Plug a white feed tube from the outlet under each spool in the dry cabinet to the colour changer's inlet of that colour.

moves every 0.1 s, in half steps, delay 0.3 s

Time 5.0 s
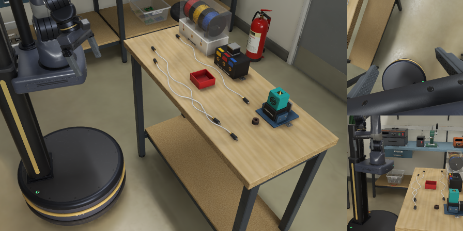C543 R434672485531594486465497406110e380588565

hold
B500496502
B501487506
B503475513
B505462519
B506451524
B507444527
B508439530
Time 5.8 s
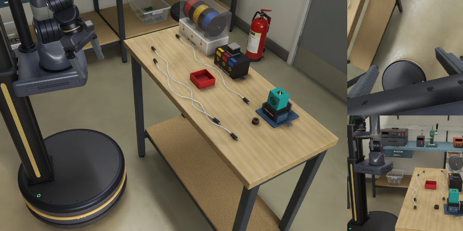C543 R439672481531594486467497406110e382588560

B508437532
B508437532
B508440530
B507446527
B506454523
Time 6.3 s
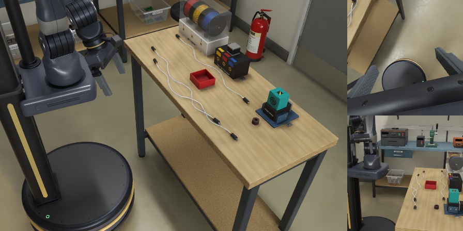C543 R461672460533594490478497403110e395588535

B504466517
B502477511
R498498504 B501490505
hold
hold
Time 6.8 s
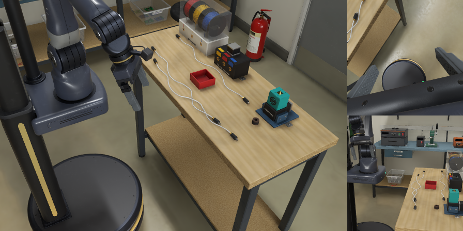C543 R481672446533594493486498401110e409588513

hold
hold
hold
hold
R506502504498494500460
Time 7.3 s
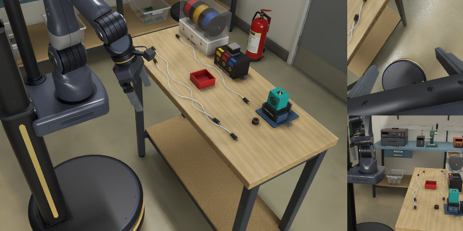C543 R482672446533594493487497401110e411588511

R511504511498486500460
R520508520496474500460
R526512526494466501460
R528514528494464501460
R526512530494464500460
R526512530492464497463
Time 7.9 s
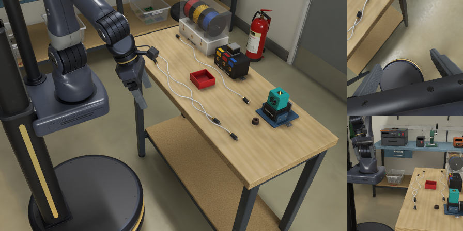C543 R484673448534594495497496400087e411588511

R525512532492464499500
R525512532494464500500
R525512532494464498500
R523512532492464497500
R521512534492462497500
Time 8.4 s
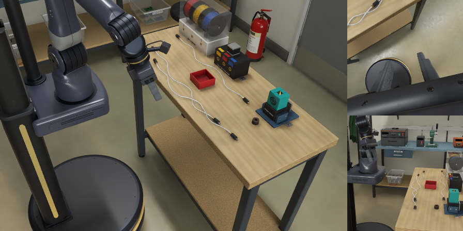C543 R491676456535594500531489406042e413588509

R521512536494462498500
R521512536494464498500
R521512534492464497500
R519514536492464497500
R519514536494464498500
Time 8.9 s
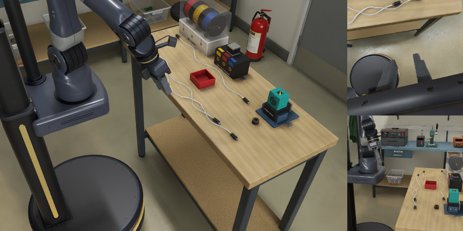C543 R497680465535593507561482423032e416589508

R517512536494464496500
R517512538492464495500
R515512539492462495500
R515512537494464496500
R515512537494464496500
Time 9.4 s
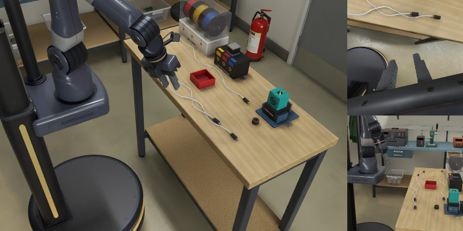C543 R503683475535593512582476449032e419589507

R513512539492462495500
R513512539492462495500
R511512539495464494500
R511512539495464494500
R509512541493464493500
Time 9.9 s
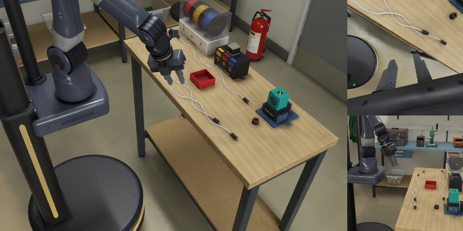C543 R507687485533593518594470482032e422589507

R509512539493464493500
R507512539495464494500
R507512539495464494500
R507512541495464494500
R504512543495464494500
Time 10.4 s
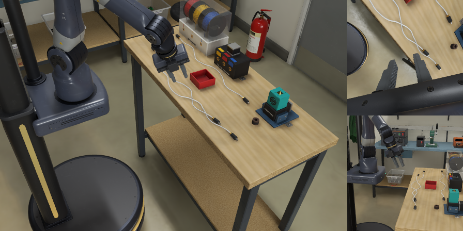C543 R510690496531592523592465516032e425590508

R503512540495464494500
R503512540495464492500
R503514540495464492500
R501514542495462492500
R499512542495464492500
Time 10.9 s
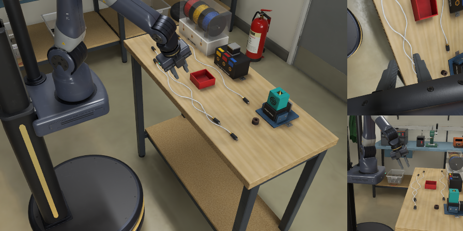C543 R511694507528592528579461548032e428590509

R499512540495466492500
R499512540495464492500
R497512540495462492500
R495512540495464492500
R495512540497466492500
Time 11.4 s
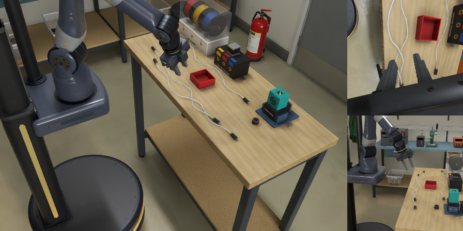C543 R511698518525591532555459573032e431591510

R495512540497464492500
R493512538497464490500
R493512540497464490500
R491512539497464490500
R491512537497466490500
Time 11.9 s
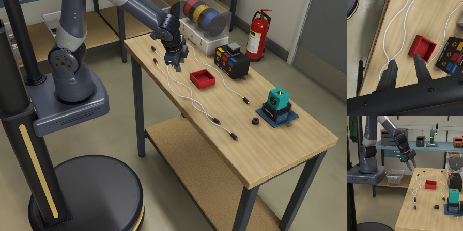C543 R510701529521591536523460588032e434592512

R489512539497464490500
R489512539497464490500
R487512539497464490500
R487512537497464490500
R485510535497466490500
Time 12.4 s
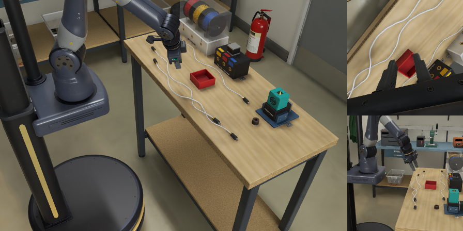C543 R508705539517590539489462592032e437593515

R485512537497464490500
R485512537497464490500
R483512537499464490500
R481512535499464488500
R481512535499464488500
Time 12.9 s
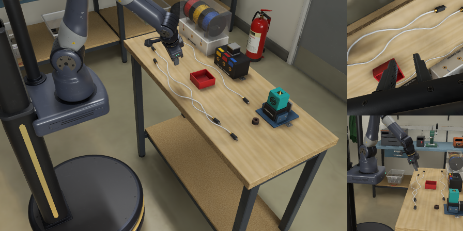C543 R504708550512590541455468584032e439593518

R479512534499464490500
R479512534499464490500
R479512532499464488500
R479512532499464488500
R477512532501466490500
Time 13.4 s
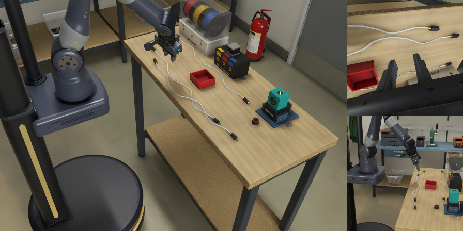C543 R499712560507590543427475564032e441594522

R475512530501466490500
R476512528499466488500
R475512530499464488500
R475512530501464488500
R474512528501464488500
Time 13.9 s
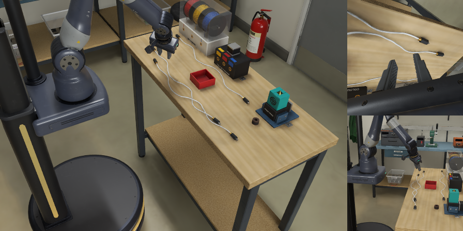C543 R494715569502590544408484536032e443596526

R472512528501464490500
R476510524501468490500
R480508520503474490500
R485506513502482494500
R491504507500488498500
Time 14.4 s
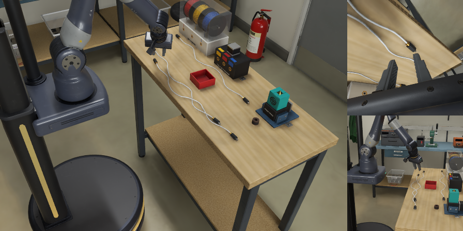C543 R487719577497590543400495503032e444597530

R496500502
hold
hold
hold
hold
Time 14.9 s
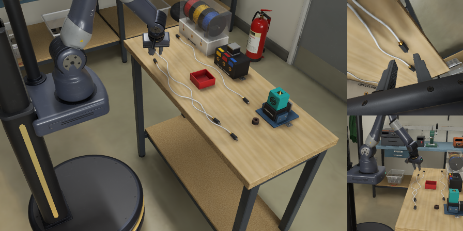C543 R483720580494590543401500487032e444597533

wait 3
R499520512500488498500
R498540524500478498500
R498554522500474500500
R499554512500476500500
R500544504500484500500
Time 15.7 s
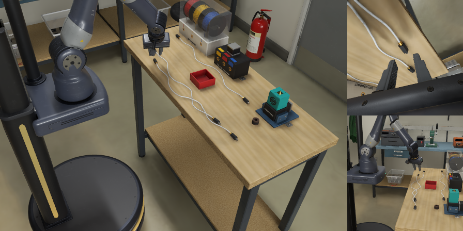C543 R483723582492590543402500482032e446598534

R500526500
R498510498
R498502498
hold
R498498498500500500467
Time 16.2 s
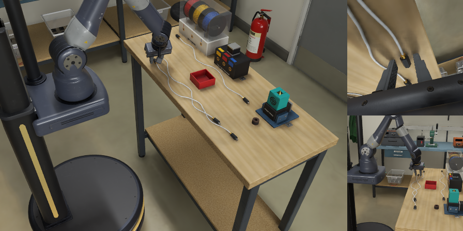C543 R483734584486590541405500468032e456606541

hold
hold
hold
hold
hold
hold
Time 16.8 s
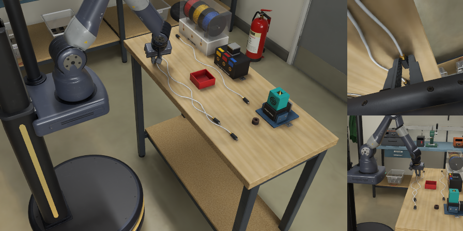C543 R483734584486590541405500468015e456606541

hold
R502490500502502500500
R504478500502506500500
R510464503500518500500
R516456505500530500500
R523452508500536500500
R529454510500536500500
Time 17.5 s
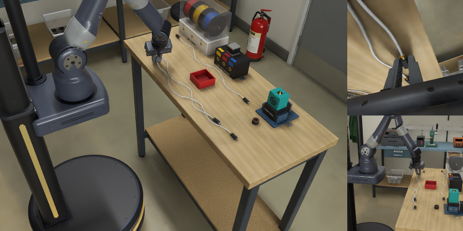C543 R484731585487590542404500471014e455605540

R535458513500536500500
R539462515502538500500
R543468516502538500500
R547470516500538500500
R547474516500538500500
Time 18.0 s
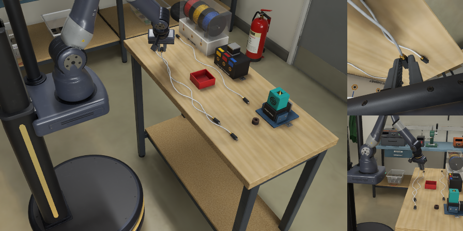C543 R491720588502590544400500504014e446599536

R549476518500538498500
R549480518500538500500
R549482518500538500500
R549484516502540500500
R549484516502538500500
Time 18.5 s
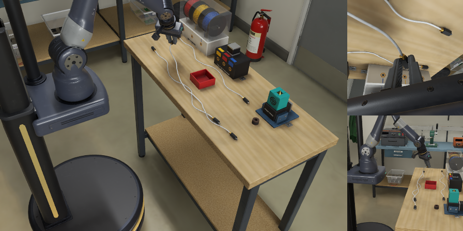C543 R504713593517590541408500539014e444599537

R551484516500538500500
R549484516500538500500
R543484514500538500500
R537484511502538500500
R526490506502534500500
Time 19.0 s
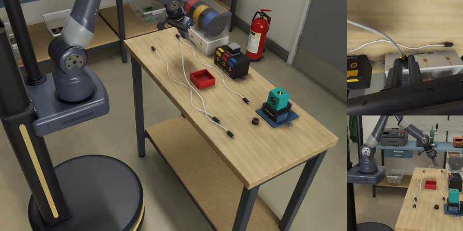C543 R518709598530590532427500568014e447601541

R514494501500526500500
R506496500500516500500
hold
hold
hold
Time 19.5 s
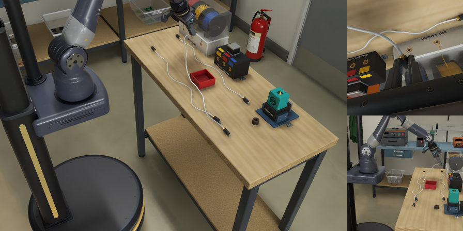C543 R526706600538590522450500586014e449603545

hold
R500518500
R500540502
R499566508
R501578512
R509566515
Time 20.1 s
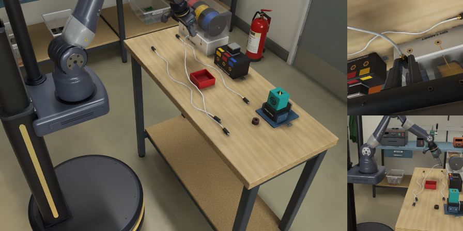C543 R526709601538590522451500587014e449604546

R517544515
R519524512
R515506509
R511498507
R512498505
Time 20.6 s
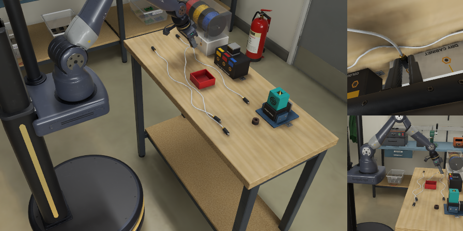C543 R528725604538590522451500587014e457613553

R512498505
R514496505500500498500
R515496507500500496500
R519494510502500494500
R523492512504500494500
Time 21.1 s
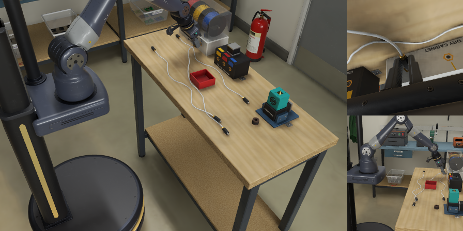C543 R532726607538590522451500587014e460616554

R529492516507500493500
R535492519507500491500
R535492519
R533490517
R533492517507500489500
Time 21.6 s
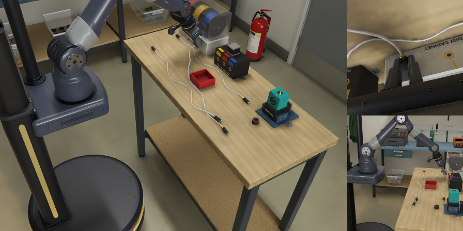C543 R534726607538590522451500587014e461617555

hold
hold
R519494510505500492500
R508496503504500494500
R502496498502500496500
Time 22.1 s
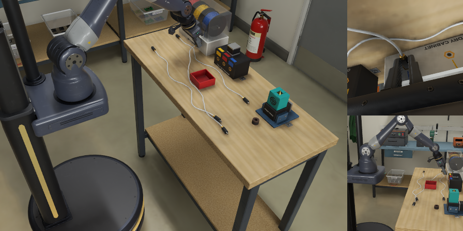C543 R534726607538590521450500587014e461618556

R498498496502502498500
R496498496
R496498496500500500500
hold
hold
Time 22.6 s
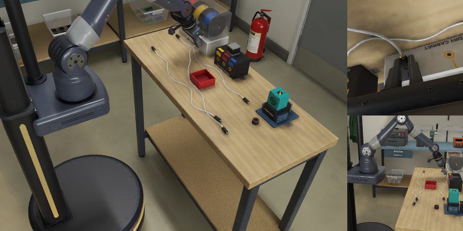C543 R534726607538590522450500587014e461617555

R496498496500500500510
R496498496500500500508
hold
hold
R498498498500500500511
R492490495
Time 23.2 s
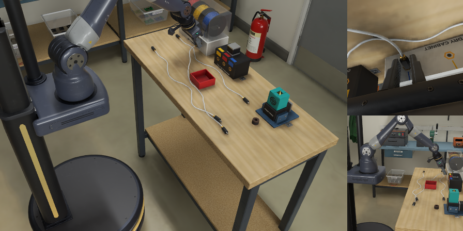C543 R533726607538590522450500587022e461616555

R485482491
R473472488500490500500
R459468487500478500500
R449470490500468500500
R442480495500464500500
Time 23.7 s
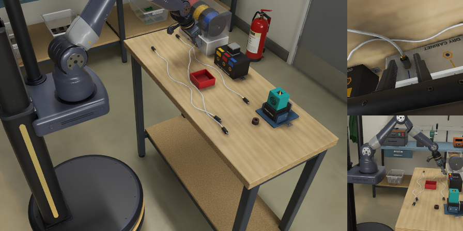C543 R531724606538590522449500586033e458613553

R438488499500462500500
R436494501500460500500
R438498503500460500500
R437500505500460500500
R437504505500460500500
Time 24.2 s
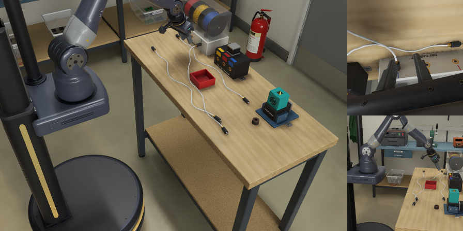C543 R517718605530590533425500567033e451605547

R437506505500460502500
R437508505500462502500
R437508505502462500500
R437506505502460500500
R440506503500460500500
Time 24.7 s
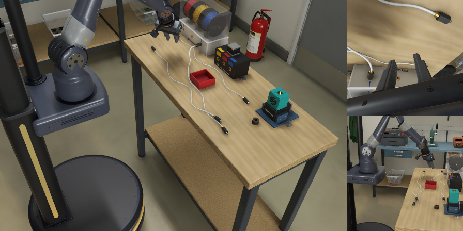C543 R501719606517590540408500538033e447603546

R444506503500460500500
R452504502500462500500
R466504499500468500500
R478502500500474500500
R490500499500484500500
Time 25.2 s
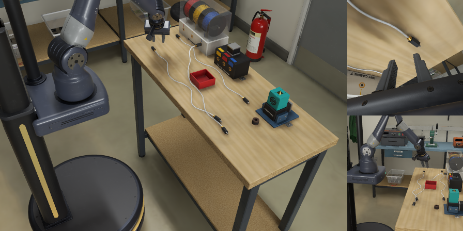C543 R484721608500590544400500499033e444602546

R496500498
hold
hold
R502510504500492500500
R503522510500480500500
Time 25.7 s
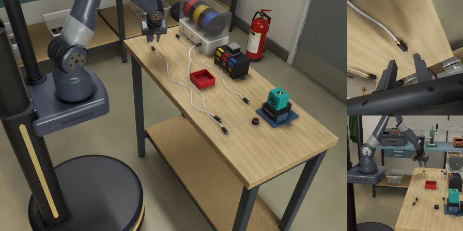C543 R480722608493590544401500483033e445602547

R503536512500472500500
R501542508500470500500
R500540502502472500500
R498530498502478500500
R498520498500488500500
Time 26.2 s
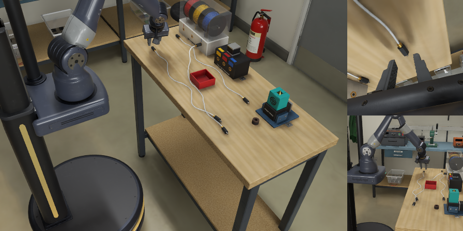C543 R480728610486590542405500468033e449606550

R500512498
R500504498
hold
R498500498500500500467
hold
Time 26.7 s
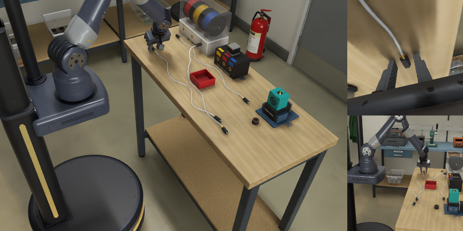C543 R480734610480590540411500455033e455612555

hold
hold
hold
hold
hold
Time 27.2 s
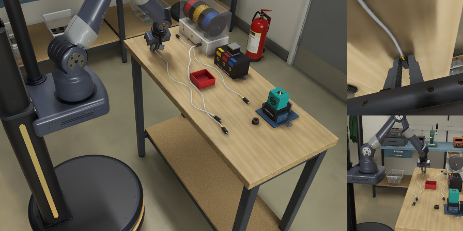C543 R480734610480590540411500455014e455612555

hold
R500490498500502500500
R504478498500506500500
R510462501500516500500
R516452501500528500500
R522450502500534500500
R528452502502536500500
R536458503502536500500
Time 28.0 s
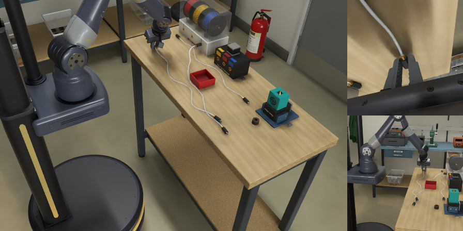C543 R481730611482590541408500461014e453610553

R542462503500538500500
R546464504500538500500
R546468504500536498500
R550472504500536498500
R550476504500536500500
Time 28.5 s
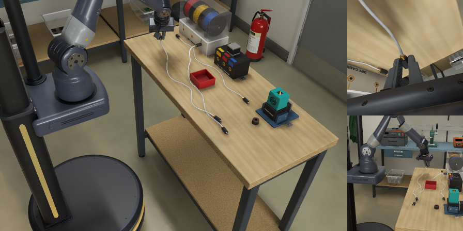C543 R490719612497589545400499494014e447604548

R552478502500536500500
R552478502500536500500
R554478504500538500500
R550480502500536500500
R546482502500536500500
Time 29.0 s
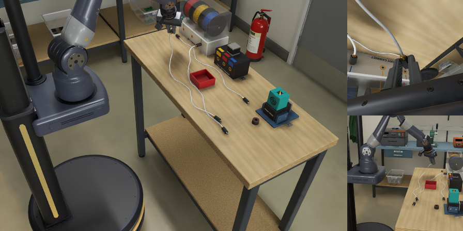C543 R503712613512590543404500527014e447603546

R540484501500536500500
R528488500500532498500
R516492497502526498500
R506496497502514500500
R502498498
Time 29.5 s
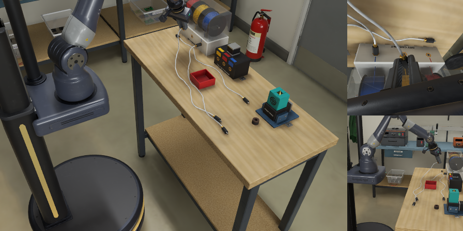C543 R517707614525590536418500558014e449605548

hold
hold
R498500498500502500500
R496512502500508500500
R494526505500514500500
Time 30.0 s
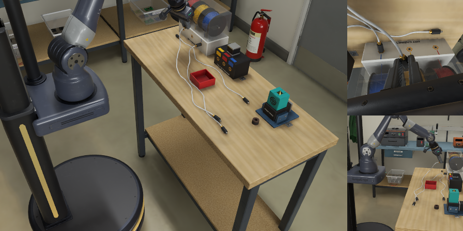C543 R519706615530589534426500567014e448605549

R491546511500520500500
R489560517500524500500
R490564519500526500500
R495558518500526500500
R505540516500522500500
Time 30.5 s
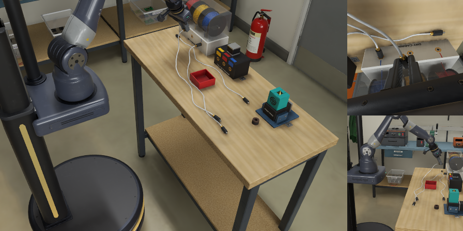C543 R518712616533589530433500574014e449607552

R513524517500518500500
R515510511
R514502505
R512498503
R510498503
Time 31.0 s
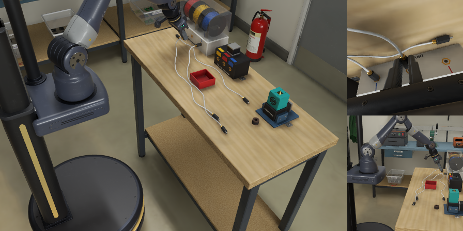C543 R518725622538590522450500586014e453615562

R512498505500500498500
R514496505
R513496507502500498500
R517494507504500496500
R523494510504500494500
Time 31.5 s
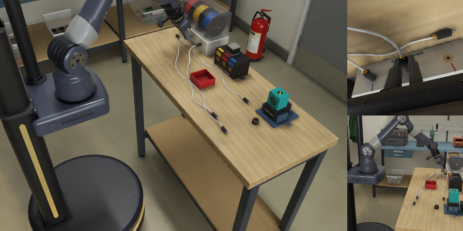C543 R522726624539590522451500587014e454618563

R527494514505500492500
R531492517
R529492514505500492500
R531492517
hold
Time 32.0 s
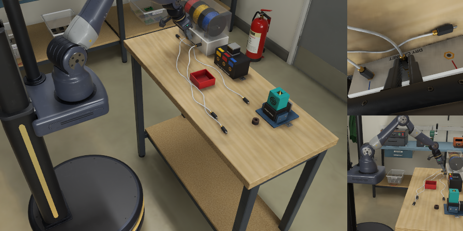C543 R524726625539589522451500587014e456620564

hold
R517494509506502495500
R508496503504502496500
R500498498502500498500
R496498496500500500500
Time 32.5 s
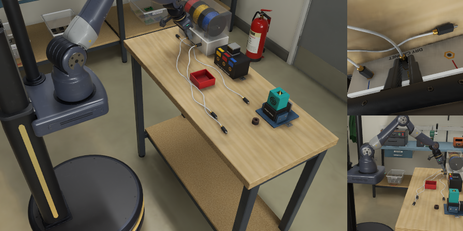C543 R524726625539590521450501587014e456620564

hold
hold
R496498496500502500510
R496498496500502500508
hold
hold
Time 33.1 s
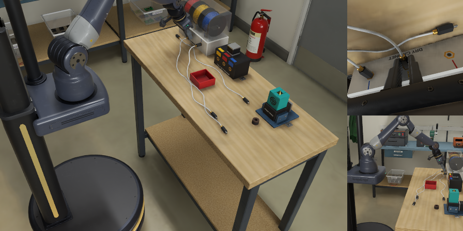C543 R524726625539590522450500587014e456619564

R498498498500500500511
R496494496
R495490494500498500500
R489486493502490500500
R485482493502480500500
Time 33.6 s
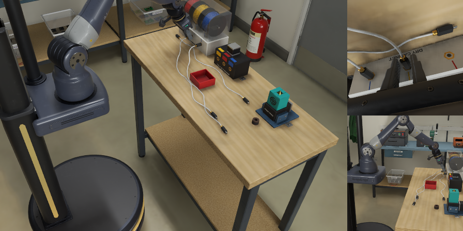C543 R523726624539590521451501587024e455619564

R482478495502472500500
R480480496500466500500
R476482500500464498500
R474484504502464498500
R473486508502464500500
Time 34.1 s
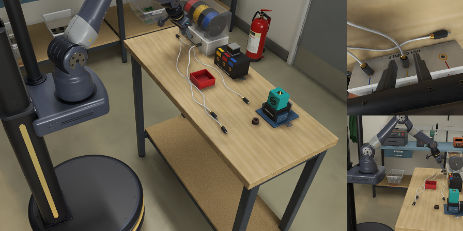C543 R520722623536589527440500580033e454615560

R475488510502464500500
R475492512500464500500
R475494514500464500500
R474496518502464500500
R474498518502464500540
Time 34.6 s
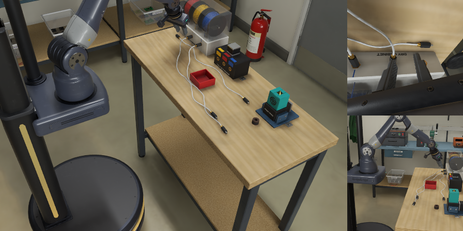C543 R514719625525589538417499556033e452612557

R476500518502462498540
R476502518502462498540
R479504516500464500532
R479502516500464500500
R481502516502464500500
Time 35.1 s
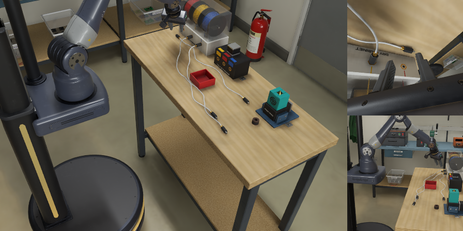C543 R507718630512588545403500526045e453612557

R483502513502466500500
R487502507502470500500
R492500503502476500500
R496500502500488500500
R498498500
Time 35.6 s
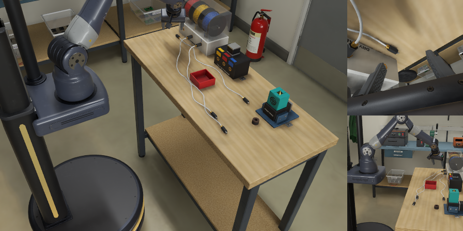C543 R502720635496588547400499492077e456616560

hold
hold
hold
hold
R506510500500488498500
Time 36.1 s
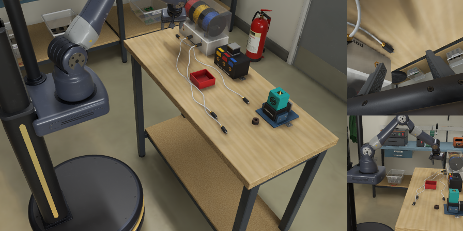C543 R501720636491588547402499482077e457618561

R512526501500478498500
R514542503500470500500
R510548503500466500500
R504544498502470500500
R500536496502476498500
R498524498500486498500
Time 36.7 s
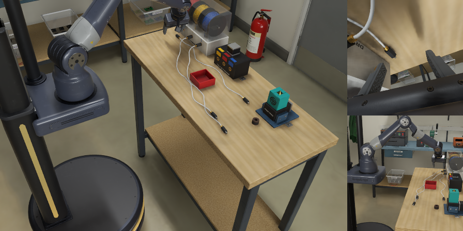C543 R503727637483588544406500465077e461623563

R498514500
hold
hold
R500498498500500500460
R500498498500500500460
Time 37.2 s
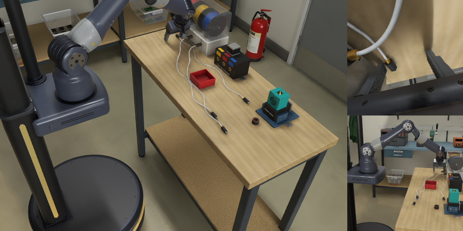C543 R503734637477588542413501451077e466632566

R498500498500500500460
R498498498500500500460
R498498498500500500460
R500498498500500500460
R500498498502500500460
R500498496502500500467
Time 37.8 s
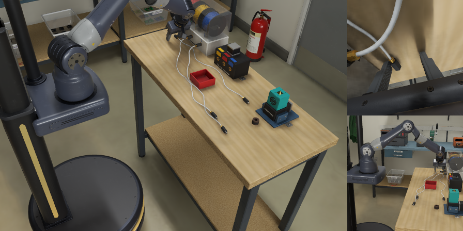C543 R503734637477588541413500451051e466632566

R498498496
R498498498
hold
hold
R498492498500502500500
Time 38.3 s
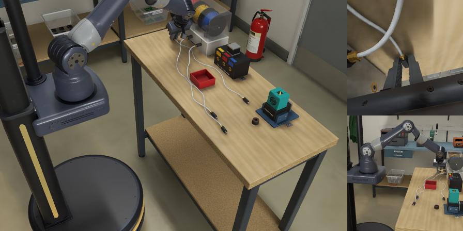C543 R504734637477588542413501451014e466632566

R498486498500506500500
R496476496500518500500
R496470496500530500500
R496466496500536500500
R499468494500536500500
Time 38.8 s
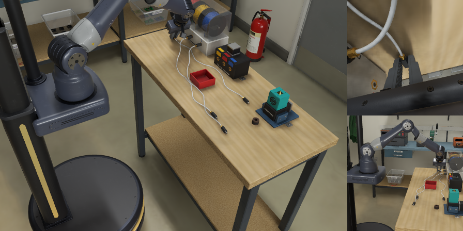C543 R503733637479588543411501454014e466631566

R500468494500538500500
R502466494500538500500
R502466494500538500500
R503466492500538500500
R505466492500538500500
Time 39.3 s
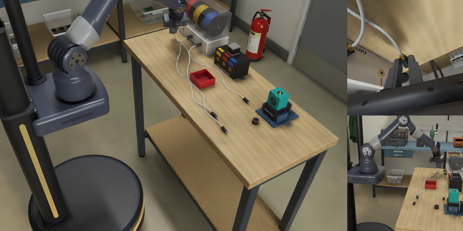C543 R503724636494588547401501487014e459621562

R507466493500538500500
R509468493500538500500
R509466491500538500500
R509468491500538500500
R511468489500538500500
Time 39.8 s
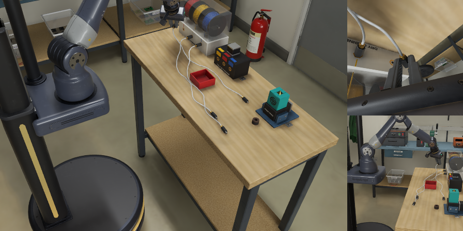C543 R505716634511588546403501522014e452613559

R513470491500538500500
R511474491500538502500
R509482493500534500500
R506488495500528500500
R502494496
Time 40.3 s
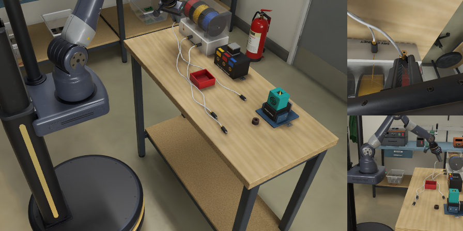C543 R508708633526588540416501554014e446608557

R500498496502504500500
hold
hold
R498512502500508500500
R495526508500516500500
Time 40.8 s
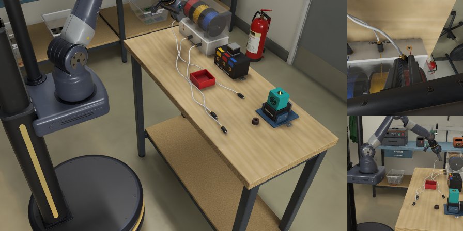C543 R509706632532588535426500567014e444607557

R491546513500520500500
R489560517500524500500
R490566519500526500500
R496558520500524500500
R507540517500522500500
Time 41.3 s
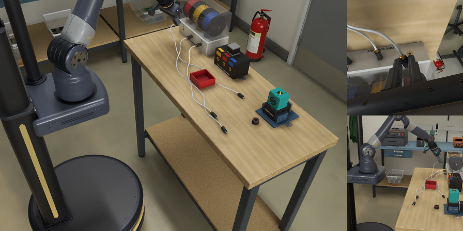C543 R508714634536588531434500575014e445610561

R515522515500518500500
R515510511
R512502505
R510496503
R510498503
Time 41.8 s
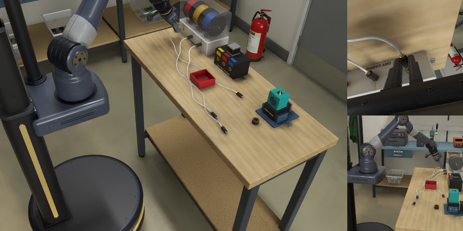C543 R509726640541588523450501587014e447619571

R512498505
R514498505502502498500
R516496505
R521496510504500496500
R525496514504498494500
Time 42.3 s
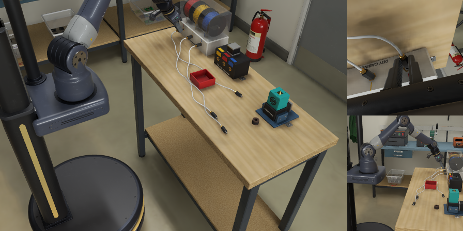C543 R512726641541588523451501587014e449622572

R529496516505498492500
R533496519507500493500
R535494519507500493500
hold
hold
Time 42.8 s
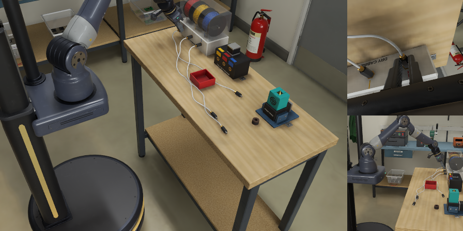C543 R514726642542588523451501587014e450624573

R519496510506500495500
R508498505504500496500
R500498500502500498500
R496498496502500500500
R496498496
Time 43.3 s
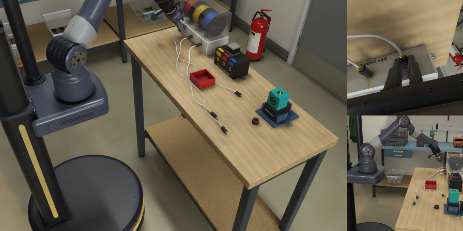C543 R514726642541588523450500587014e450624573

R496498496500502500500
hold
hold
R496498496500500500510
R496498496500500500508
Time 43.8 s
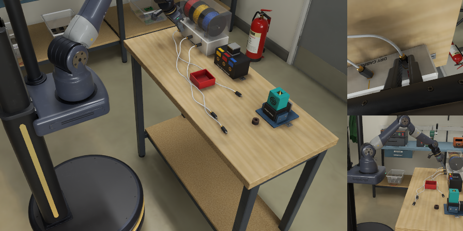C543 R514726642541588523451500587014e450623573

hold
R498498498
R496496498500500502511
R489484491
R482470478
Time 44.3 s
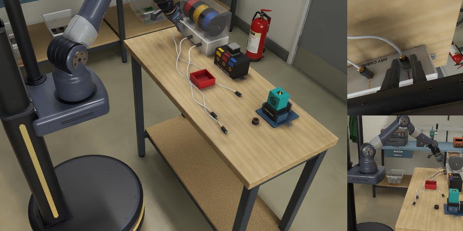C543 R513726642542588523451500587022e450623572

R482456450500506498500
R490452423500514498500
R510462403500522500500
R529480398500524502500
R541492397500524500500
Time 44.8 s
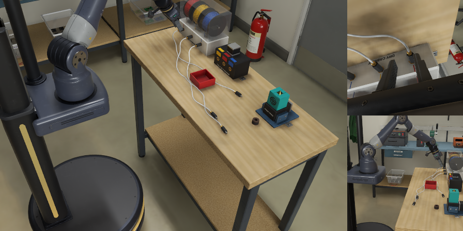C543 R510719635542588522454500589033e447617568

R547496396500526500500
R548498400500526500500
R550500400498526500500
R554504402498526500500
R556506404500526500500
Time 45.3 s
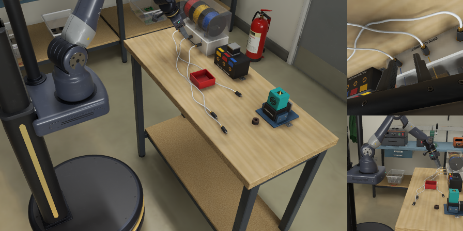C543 R519715608546588512474500597033e447608556

R556506406500526500500
R556506406500524500500
R558508406500524500500
R560508407498526498500
R558506408498526498500
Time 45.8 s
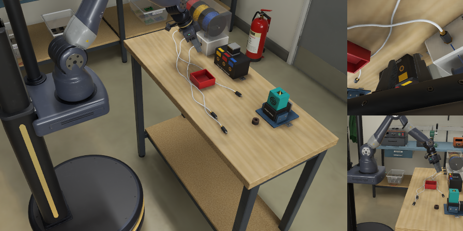C543 R534717583547588501498500600033e454607547

R558506406500526500500
R556506408500526500500
R558508408500526500500
R558508406500524498500
R556508408498524498500
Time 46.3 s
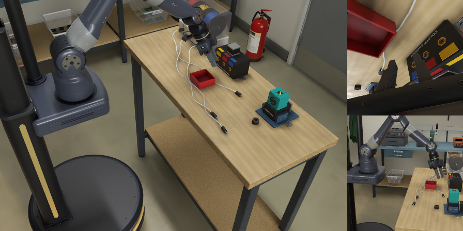C543 R550719558546588490522500598033e463611539

R549506418498526500500
R542504431500524500500
R528502448500522498500
R517500469500516498500
R507498487500510500500
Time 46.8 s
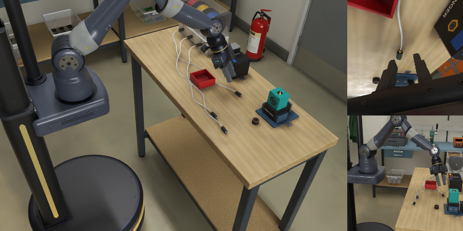C543 R565721534542588479544501590033e473618531

hold
hold
hold
hold
hold
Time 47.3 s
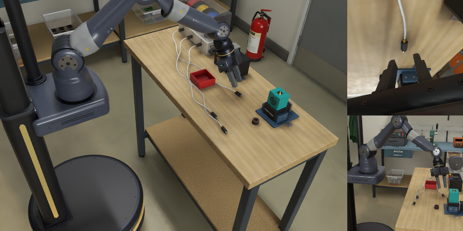C543 R569722529540588475553500585033e477621529

R496498500
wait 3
R506508499500510498500
R512522497500522498500
R514536495500530500500
R510542495500534500500
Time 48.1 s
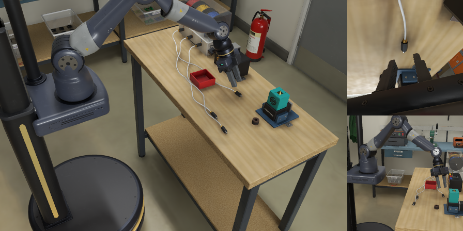C543 R569722529540588474554500584033e477621529

R502540496500530498500
R498532498500524498500
R496520498500514500500
R498512498
hold
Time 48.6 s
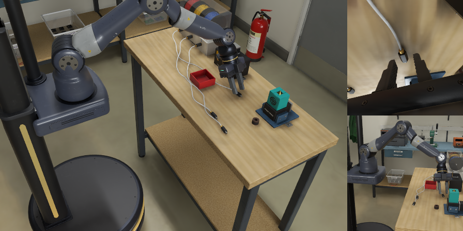C543 R571733528531588464576500565033e485633532

hold
R498498500500500500467
hold
hold
hold
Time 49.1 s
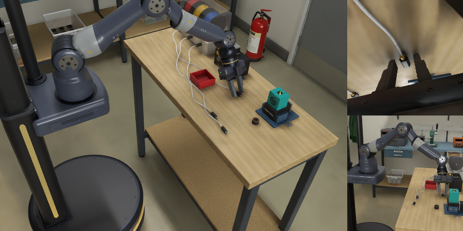C543 R571735528531588463577500564033e485634533

hold
hold
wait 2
R496490500500498500500
R494480500500494500500
R490468503500482498500
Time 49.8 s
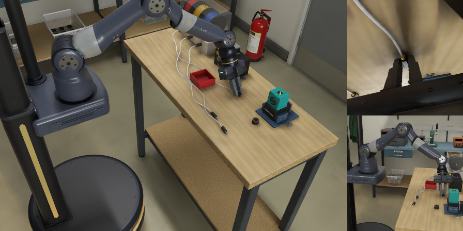C543 R571735528530588463577500564014e485634533

R485458507500470500500
R483454511500464500500
R483456515500462500500
R480462520500462500500
R478464526500462500500
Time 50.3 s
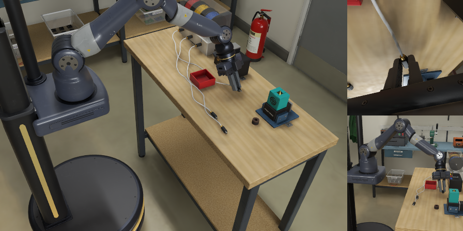C543 R569727529536588469565500576014e481627532

R475466532500462500500
R475468534500462500500
R475472536500462500500
R473476536500462502500
R473478538500462502500
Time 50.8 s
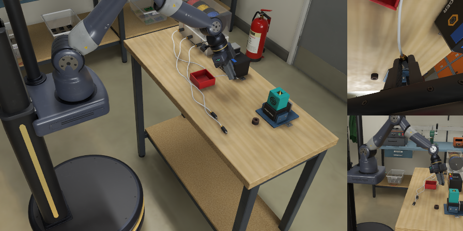C543 R564717536545588483535500594014e472616529

R475480540500462500500
R472480542500462500500
R472482542500462500500
R472482544502460500500
R472484542502460500500
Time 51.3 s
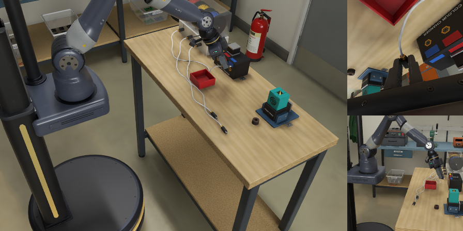C543 R557712546548588500500500600014e464609529

R477482536500462500500
R477486532500462500500
R482490523500468500500
R489494513500474500500
R496496506
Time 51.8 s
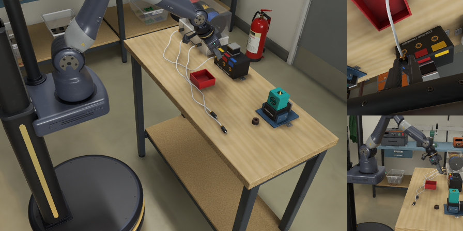C543 R550707558545588517465500593014e459605529

R498498502500494500500
hold
hold
hold
hold
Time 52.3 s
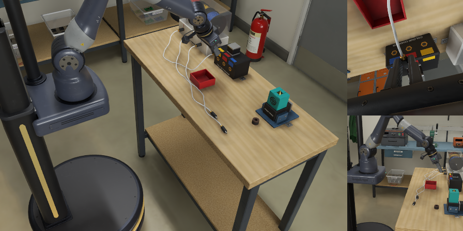C543 R548706561542588524450500587014e458604528

R500500498
hold
hold
R498498498
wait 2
R498518502
R500540504
R501564508500502500500
R503576510
R509568515
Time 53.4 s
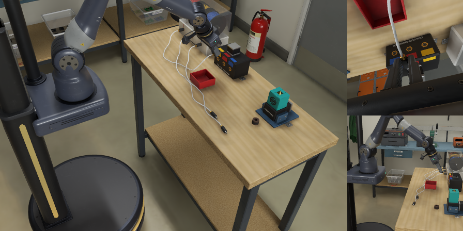C543 R548708560542588524450500587014e459605528

R517548515
R519524514
R515506509
R511498507
R510498505
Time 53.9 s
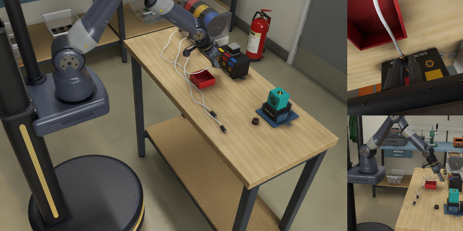C543 R551725564542588523451500587014e468613532

R511498507
R513496507500500498500
R513496507
R519494510502500494500
R523496512
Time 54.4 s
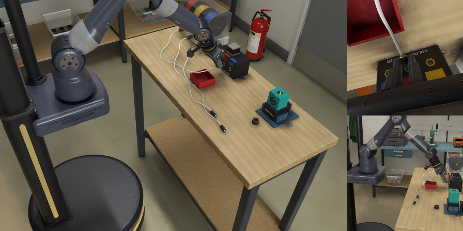C543 R555726566542588523451500587014e471616534

R527496514505500492500
R533494517
R533494517505500490500
hold
R531494515505502490500
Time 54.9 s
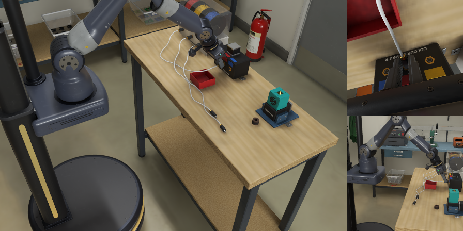C543 R556726567542588524451500587014e472617534

hold
hold
R519496510503502492500
R508496503502502496500
R500498498500500498500
R496498496
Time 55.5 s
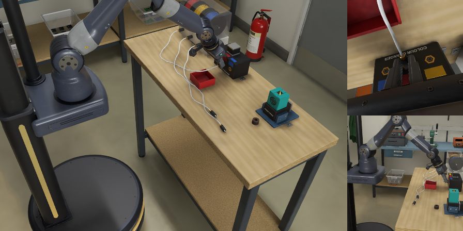C543 R557726567541588524451500587014e473618534

hold
R496498498
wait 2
R496498496500502500510
R494498496500502502508
hold
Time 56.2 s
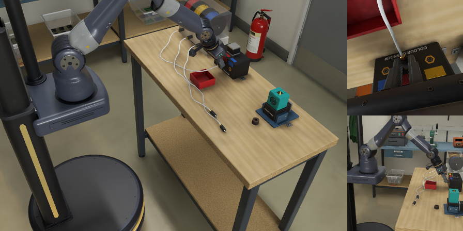C543 R557726567542588523450501587014e472617534

hold
R496494498500500498511
R489484493
R477472482500504500500
R466460469500514502500
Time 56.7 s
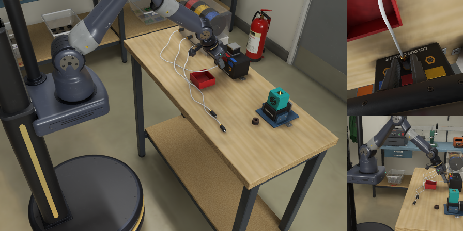C543 R556726567541588523451500587022e472617534

R462458455500524500500
R463466443500532500500
R467478433500536502500
R476488428500536502500
R480494422500536500500
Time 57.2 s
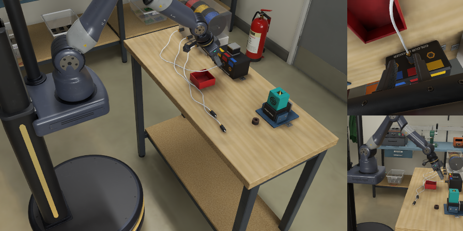C543 R550718561544588519460500592033e464609531

R484500422500536500500
R489504421500536502500
R490506423500536502500
R493508421500536500500
R495510421500536500500
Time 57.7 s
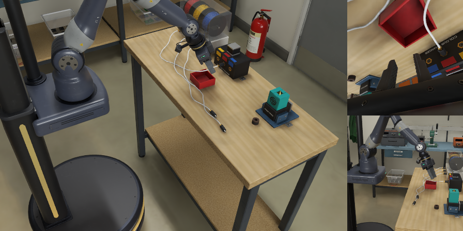C543 R543715541547588504492500600033e457603525

R496512421500536500500
R496512423500536502500
R495512421500536502500
R496512423498536500500
R496512425498536500500
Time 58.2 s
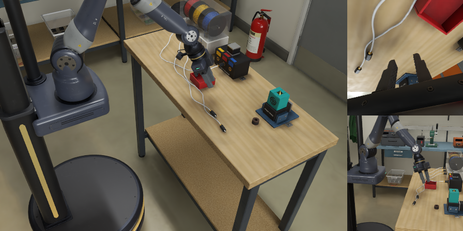C543 R542718521545589489525499597033e458603520

R495510433500536500500
R496506450500532500500
R497504468500528500500
R498502482500520500500
hold
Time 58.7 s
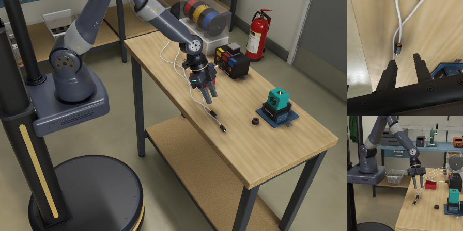C543 R541721501538589475556500583033e462605515

hold
R498498500
hold
R502506500500508500500
R512520499500524500500
R516536499500534500500
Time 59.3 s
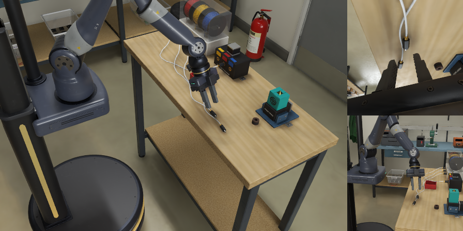C543 R541722496534589469567500574033e464607514

R510544499500536500500
R502540500500528500500
R500528500
R502514500
R506504502
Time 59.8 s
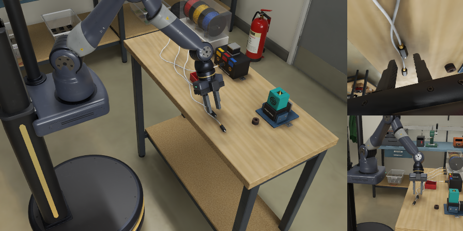C543 R543730496525589462583500555033e471613516

R511500507500496500500
R515498511500492500500
R517498511500490500500
R515498511500488500500
R511498507500490498500
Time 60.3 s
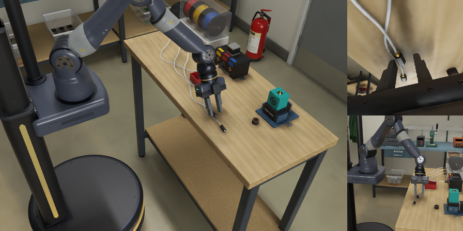C543 R546733497524589462584501554033e475617517

R506498502500494498500
R500498500
hold
hold
R492500505500488500500
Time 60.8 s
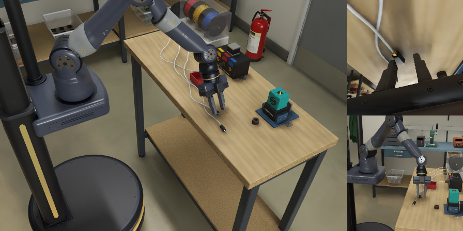C543 R549733499528589464579500561033e475617517

R487502509500476500500
R489506507500482500500
R494508503500492500500
R496506502
R498502500
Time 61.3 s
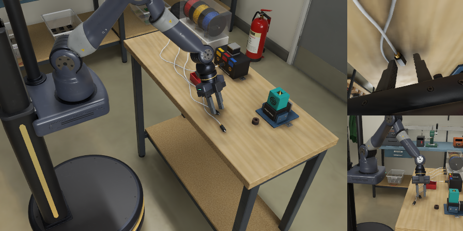C543 R547733500531589467573500569033e474616517

hold
R500500500500500500467
hold
hold
hold
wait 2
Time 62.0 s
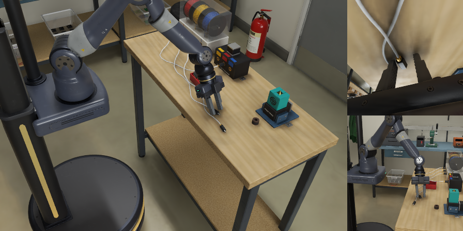C543 R547735500532589467571500570033e474616517

hold
hold
hold
hold
R498482506500498500500
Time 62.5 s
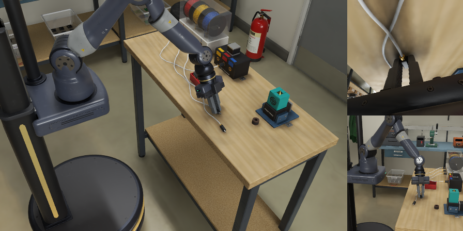C543 R547735500532589467571500570014e474616517

R497462516500494500500
R493440534500484500500
R490426551500474500500
R484428571500468500500
R481440585502466500500
R478456591502466500500
R476464594500466500500
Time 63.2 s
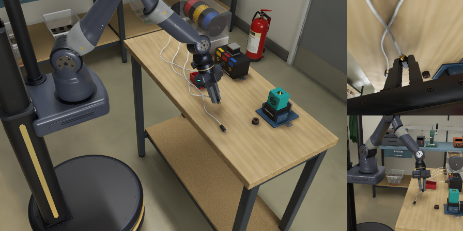C543 R546723507535589471563501578014e467609519

R476470598500466500500
R478474598502466500500
R484478601502464500500
R490480601500466500500
R497484604500466500500
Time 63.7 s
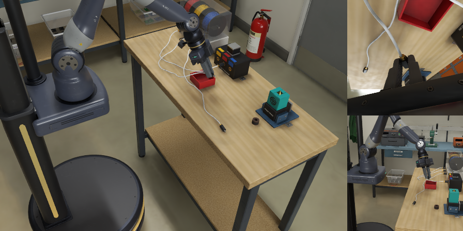C543 R540711532543589483536500593014e454601526

R502488602502466500500
R509492591502466500500
R512496577500466500500
R509498557500470500500
R505498535502476500500
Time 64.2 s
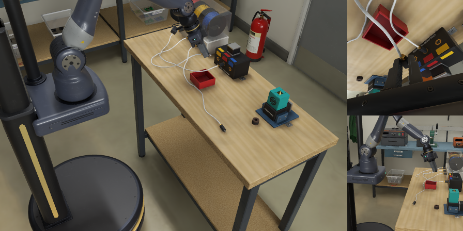C543 R538706560546589498504500600014e451601533

R503496514
R500498502
hold
hold
R500512498500492498500
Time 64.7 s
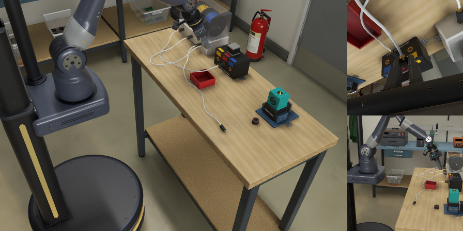C543 R540706574545589509481500598014e453603537

R504528496500484498500
R506548495500478500500
R508562495500476500500
R510564497498476500500
R514560497498474500500
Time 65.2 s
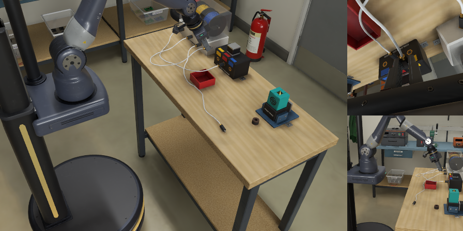C543 R541710573545589513473500596014e455604537

R518540503500478500500
R521524508502482500500
R517508509
R511502507
R509496507
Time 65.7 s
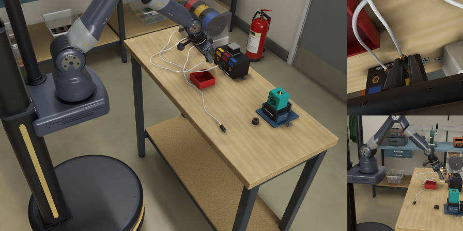C543 R545725574541589521453500588014e465612538

R510498505
R511498507
R511498507500500498500
R511498507500500496500
R515496509
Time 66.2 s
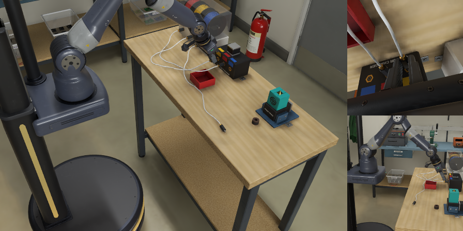C543 R549726576540589523451500587014e468615539

R521494512502500494500
R525496512505500492500
R531494517
R533494517505500492500
R529494514
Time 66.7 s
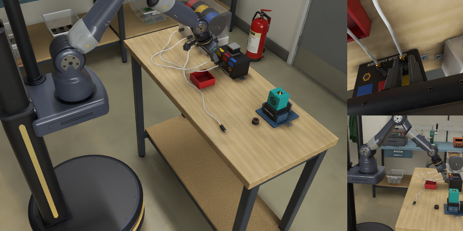C543 R551726577540589522450501587014e469616539

hold
hold
R517494507502500494500
R506496502500500496500
R500498500500502498500
R496498498500502500500
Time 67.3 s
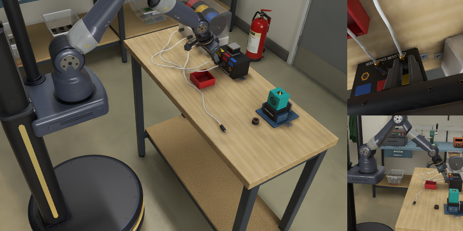C543 R551726577540589523450500587014e470617540

hold
hold
R496498498500500500510
R496498498500500500508
hold
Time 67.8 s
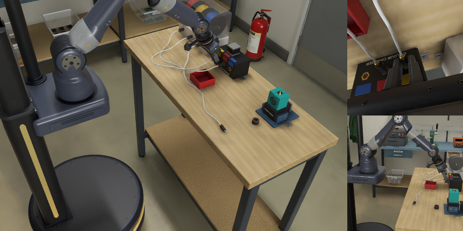C543 R551726577540589523450501587014e469616540

hold
R495492494500500500511
R485478489
R472464472500506500500
R464454449500516500500
R466458425500526500500
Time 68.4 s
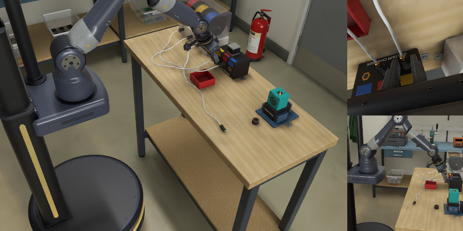C543 R551725577540589522450501587023e469616539

R476470408500534500500
R484484400500536502500
R492494397500538500500
R499500396500540500500
R501502394500540500500
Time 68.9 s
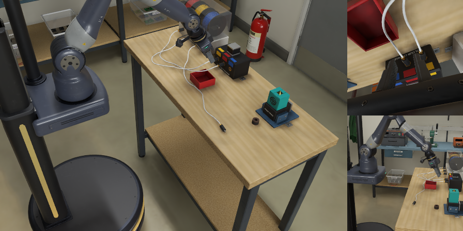C543 R543716562544589515466501594033e459606532

R503506394500538500500
R507508394500538500500
R509510396498538500500
R508510398498538500500
R508510398500540500500
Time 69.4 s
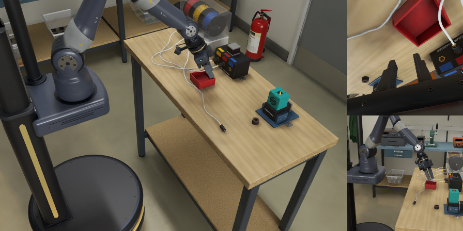C543 R543716534546589500502500600033e457603523

R509510396500540500500
R509510396498538500500
R508510398498538500500
R508510404500538500500
R505508416500538500500
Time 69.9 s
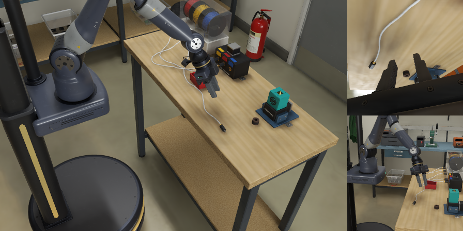C543 R545719506543589483537500593033e461605515

R503506434500536500500
R502504456498530500500
R500500476498520498500
hold
R498498498500502500500
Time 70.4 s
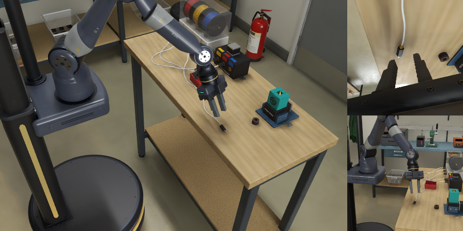C543 R547722482534589470567500574033e467610507

R498500500
hold
hold
hold
R498498502
hold
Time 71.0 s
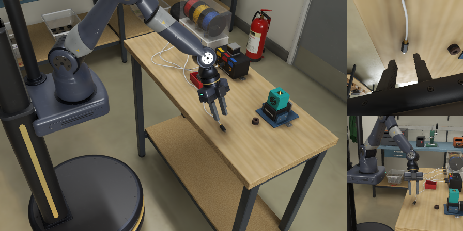C543 R548722479531589466573500568033e468611507

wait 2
R504506496500508500500
R510514495500518500500
R514522495500524500500
R511528493500528500500
R506532495500530498500
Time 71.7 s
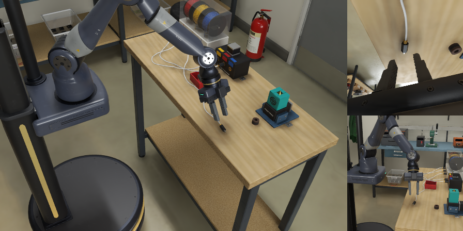C543 R548723479530589465576500565033e469611507

R502534496500528498500
R498528498500524500500
R496522498500520500500
R496514500500512500500
R498508500
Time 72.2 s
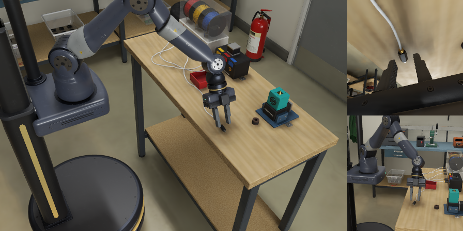C543 R551731478520589458590500544033e477619508

hold
R498500500
R498500500500500500467
hold
hold
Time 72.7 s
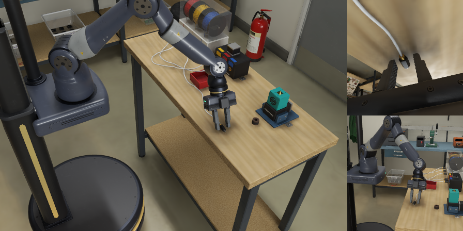C543 R550734478517589457593500537033e480623508

hold
hold
hold
hold
hold
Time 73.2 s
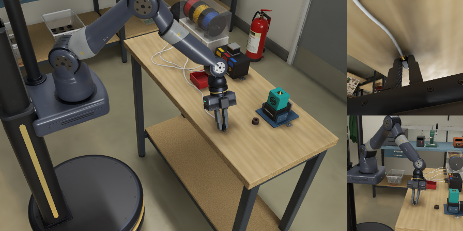C543 R550735478517589457593500537014e480623508

R498484506500498500500
R499468512500494500500
R498450526500482500500
R499438540500470500500
R498436554500464498500
R495446562500462500500
R494456572500462500500
R494462576500462500500
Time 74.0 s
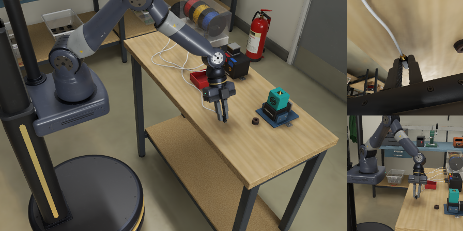C543 R550725483522589459587500548014e474616510

R492472578500462500500
R491476580500462500500
R493478582500462500500
R493478584500462500500
R495482584500462500500
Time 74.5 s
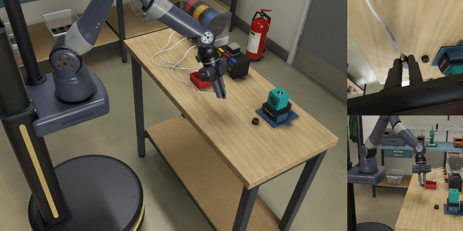C543 R549714502535588470565500576014e463607517

R497484584502462500500
R501486584502462500500
R503486585500462500500
R507488585500462500500
R509492583500462500500
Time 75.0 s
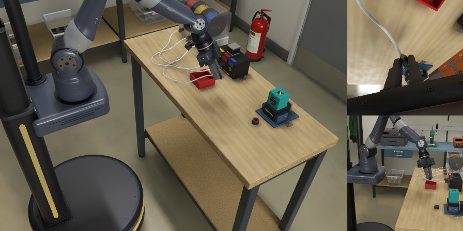C543 R548709525544588484534500594014e457603523

R510496575502462500500
R511498565502462500500
R508498543500468500500
R506498527500476500500
R501498512500486500500
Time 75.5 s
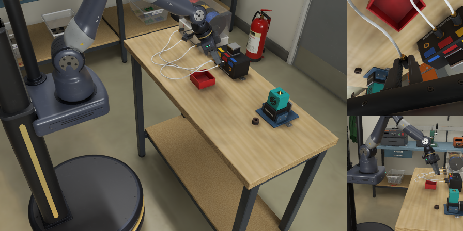C543 R550706547547588500499500600014e457603528

hold
R498498500
hold
R500502498500498500500
R502518496502488500500
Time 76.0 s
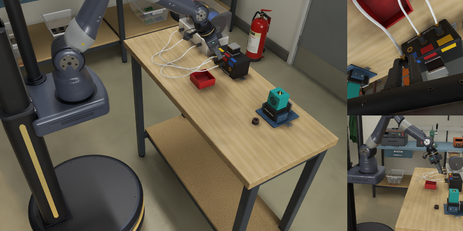C543 R552706554546589508481501598014e458605529

R504540496502478500500
R508564495500472500500
R514578497500466498500
R520566502500468498500
R526546506500474500500
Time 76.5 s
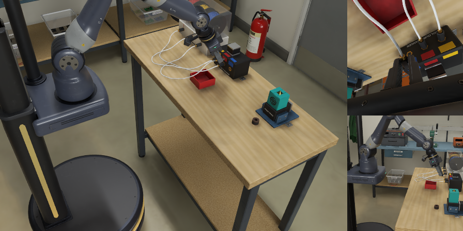C543 R552712554544589514470500595014e461606529

R521522510500486500500
R515508507
R511498507
R509498507
R511496507
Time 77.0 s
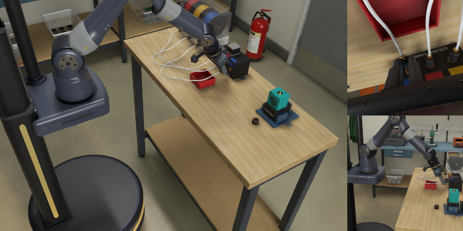C543 R558726555540588523450500587014e473616528

R511496507502500498500
R515496507502500496500
R521496510502500494500
R525494514503500492500
R529494516
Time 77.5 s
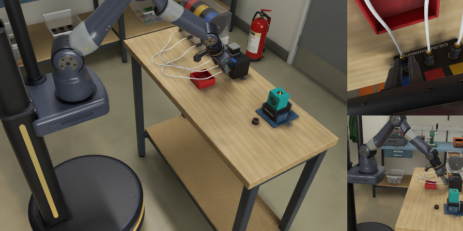C543 R561726557540588524450499587014e474618529

R534492521505500490500
R538492523
R533492519
R533492519
hold
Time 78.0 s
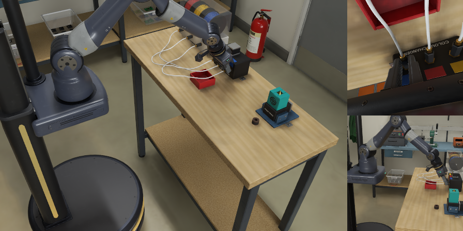C543 R562726558540588524450500587014e475620529

hold
R519494512505500492500
R508496505502500494500
R500496502500500496500
R496498500500500498500
hold
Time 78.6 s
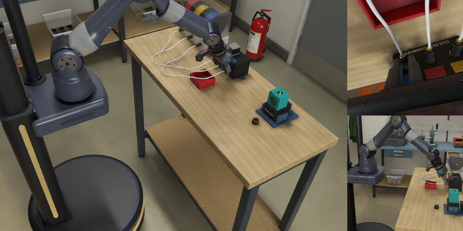C543 R562726558540589524450499587014e476620529

hold
R496498500500500500510
R496498500500500500508
hold
hold
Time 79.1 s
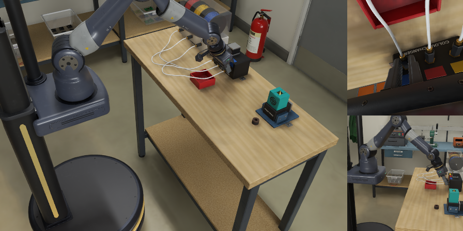C543 R562726558540589523450500587015e475619529

R492490495502500498511
R483478491
R467460481500500500500
R450442472
R439432465500500500540
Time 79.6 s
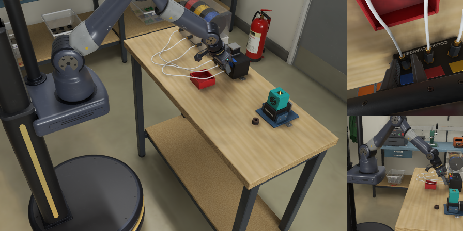C543 R561725557541588524450500587028e474618529

R431430460500500500540
R435440464500500500535
R441446467
R454458474
R469474481
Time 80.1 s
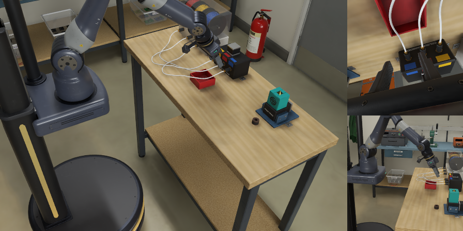C543 R547709549541588524450500587055e460605524

R483488491
R492494495
hold
hold
R500500500
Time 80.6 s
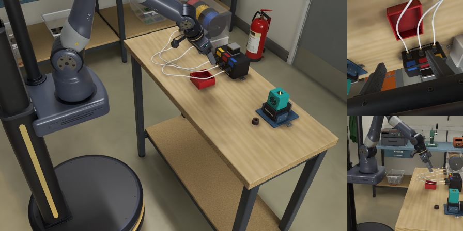C543 R538701544541588524450500587077e447597520

hold
hold
hold
hold
hold
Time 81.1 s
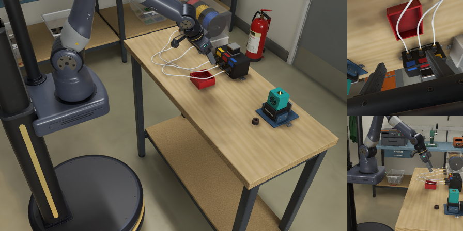C543 R538701544541588524450500587077e447597520

hold
hold
hold
hold
hold
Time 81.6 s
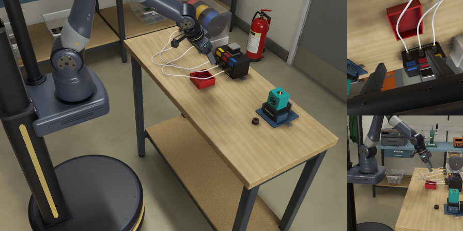C543 R538701544541588524450500587077e447597520

done
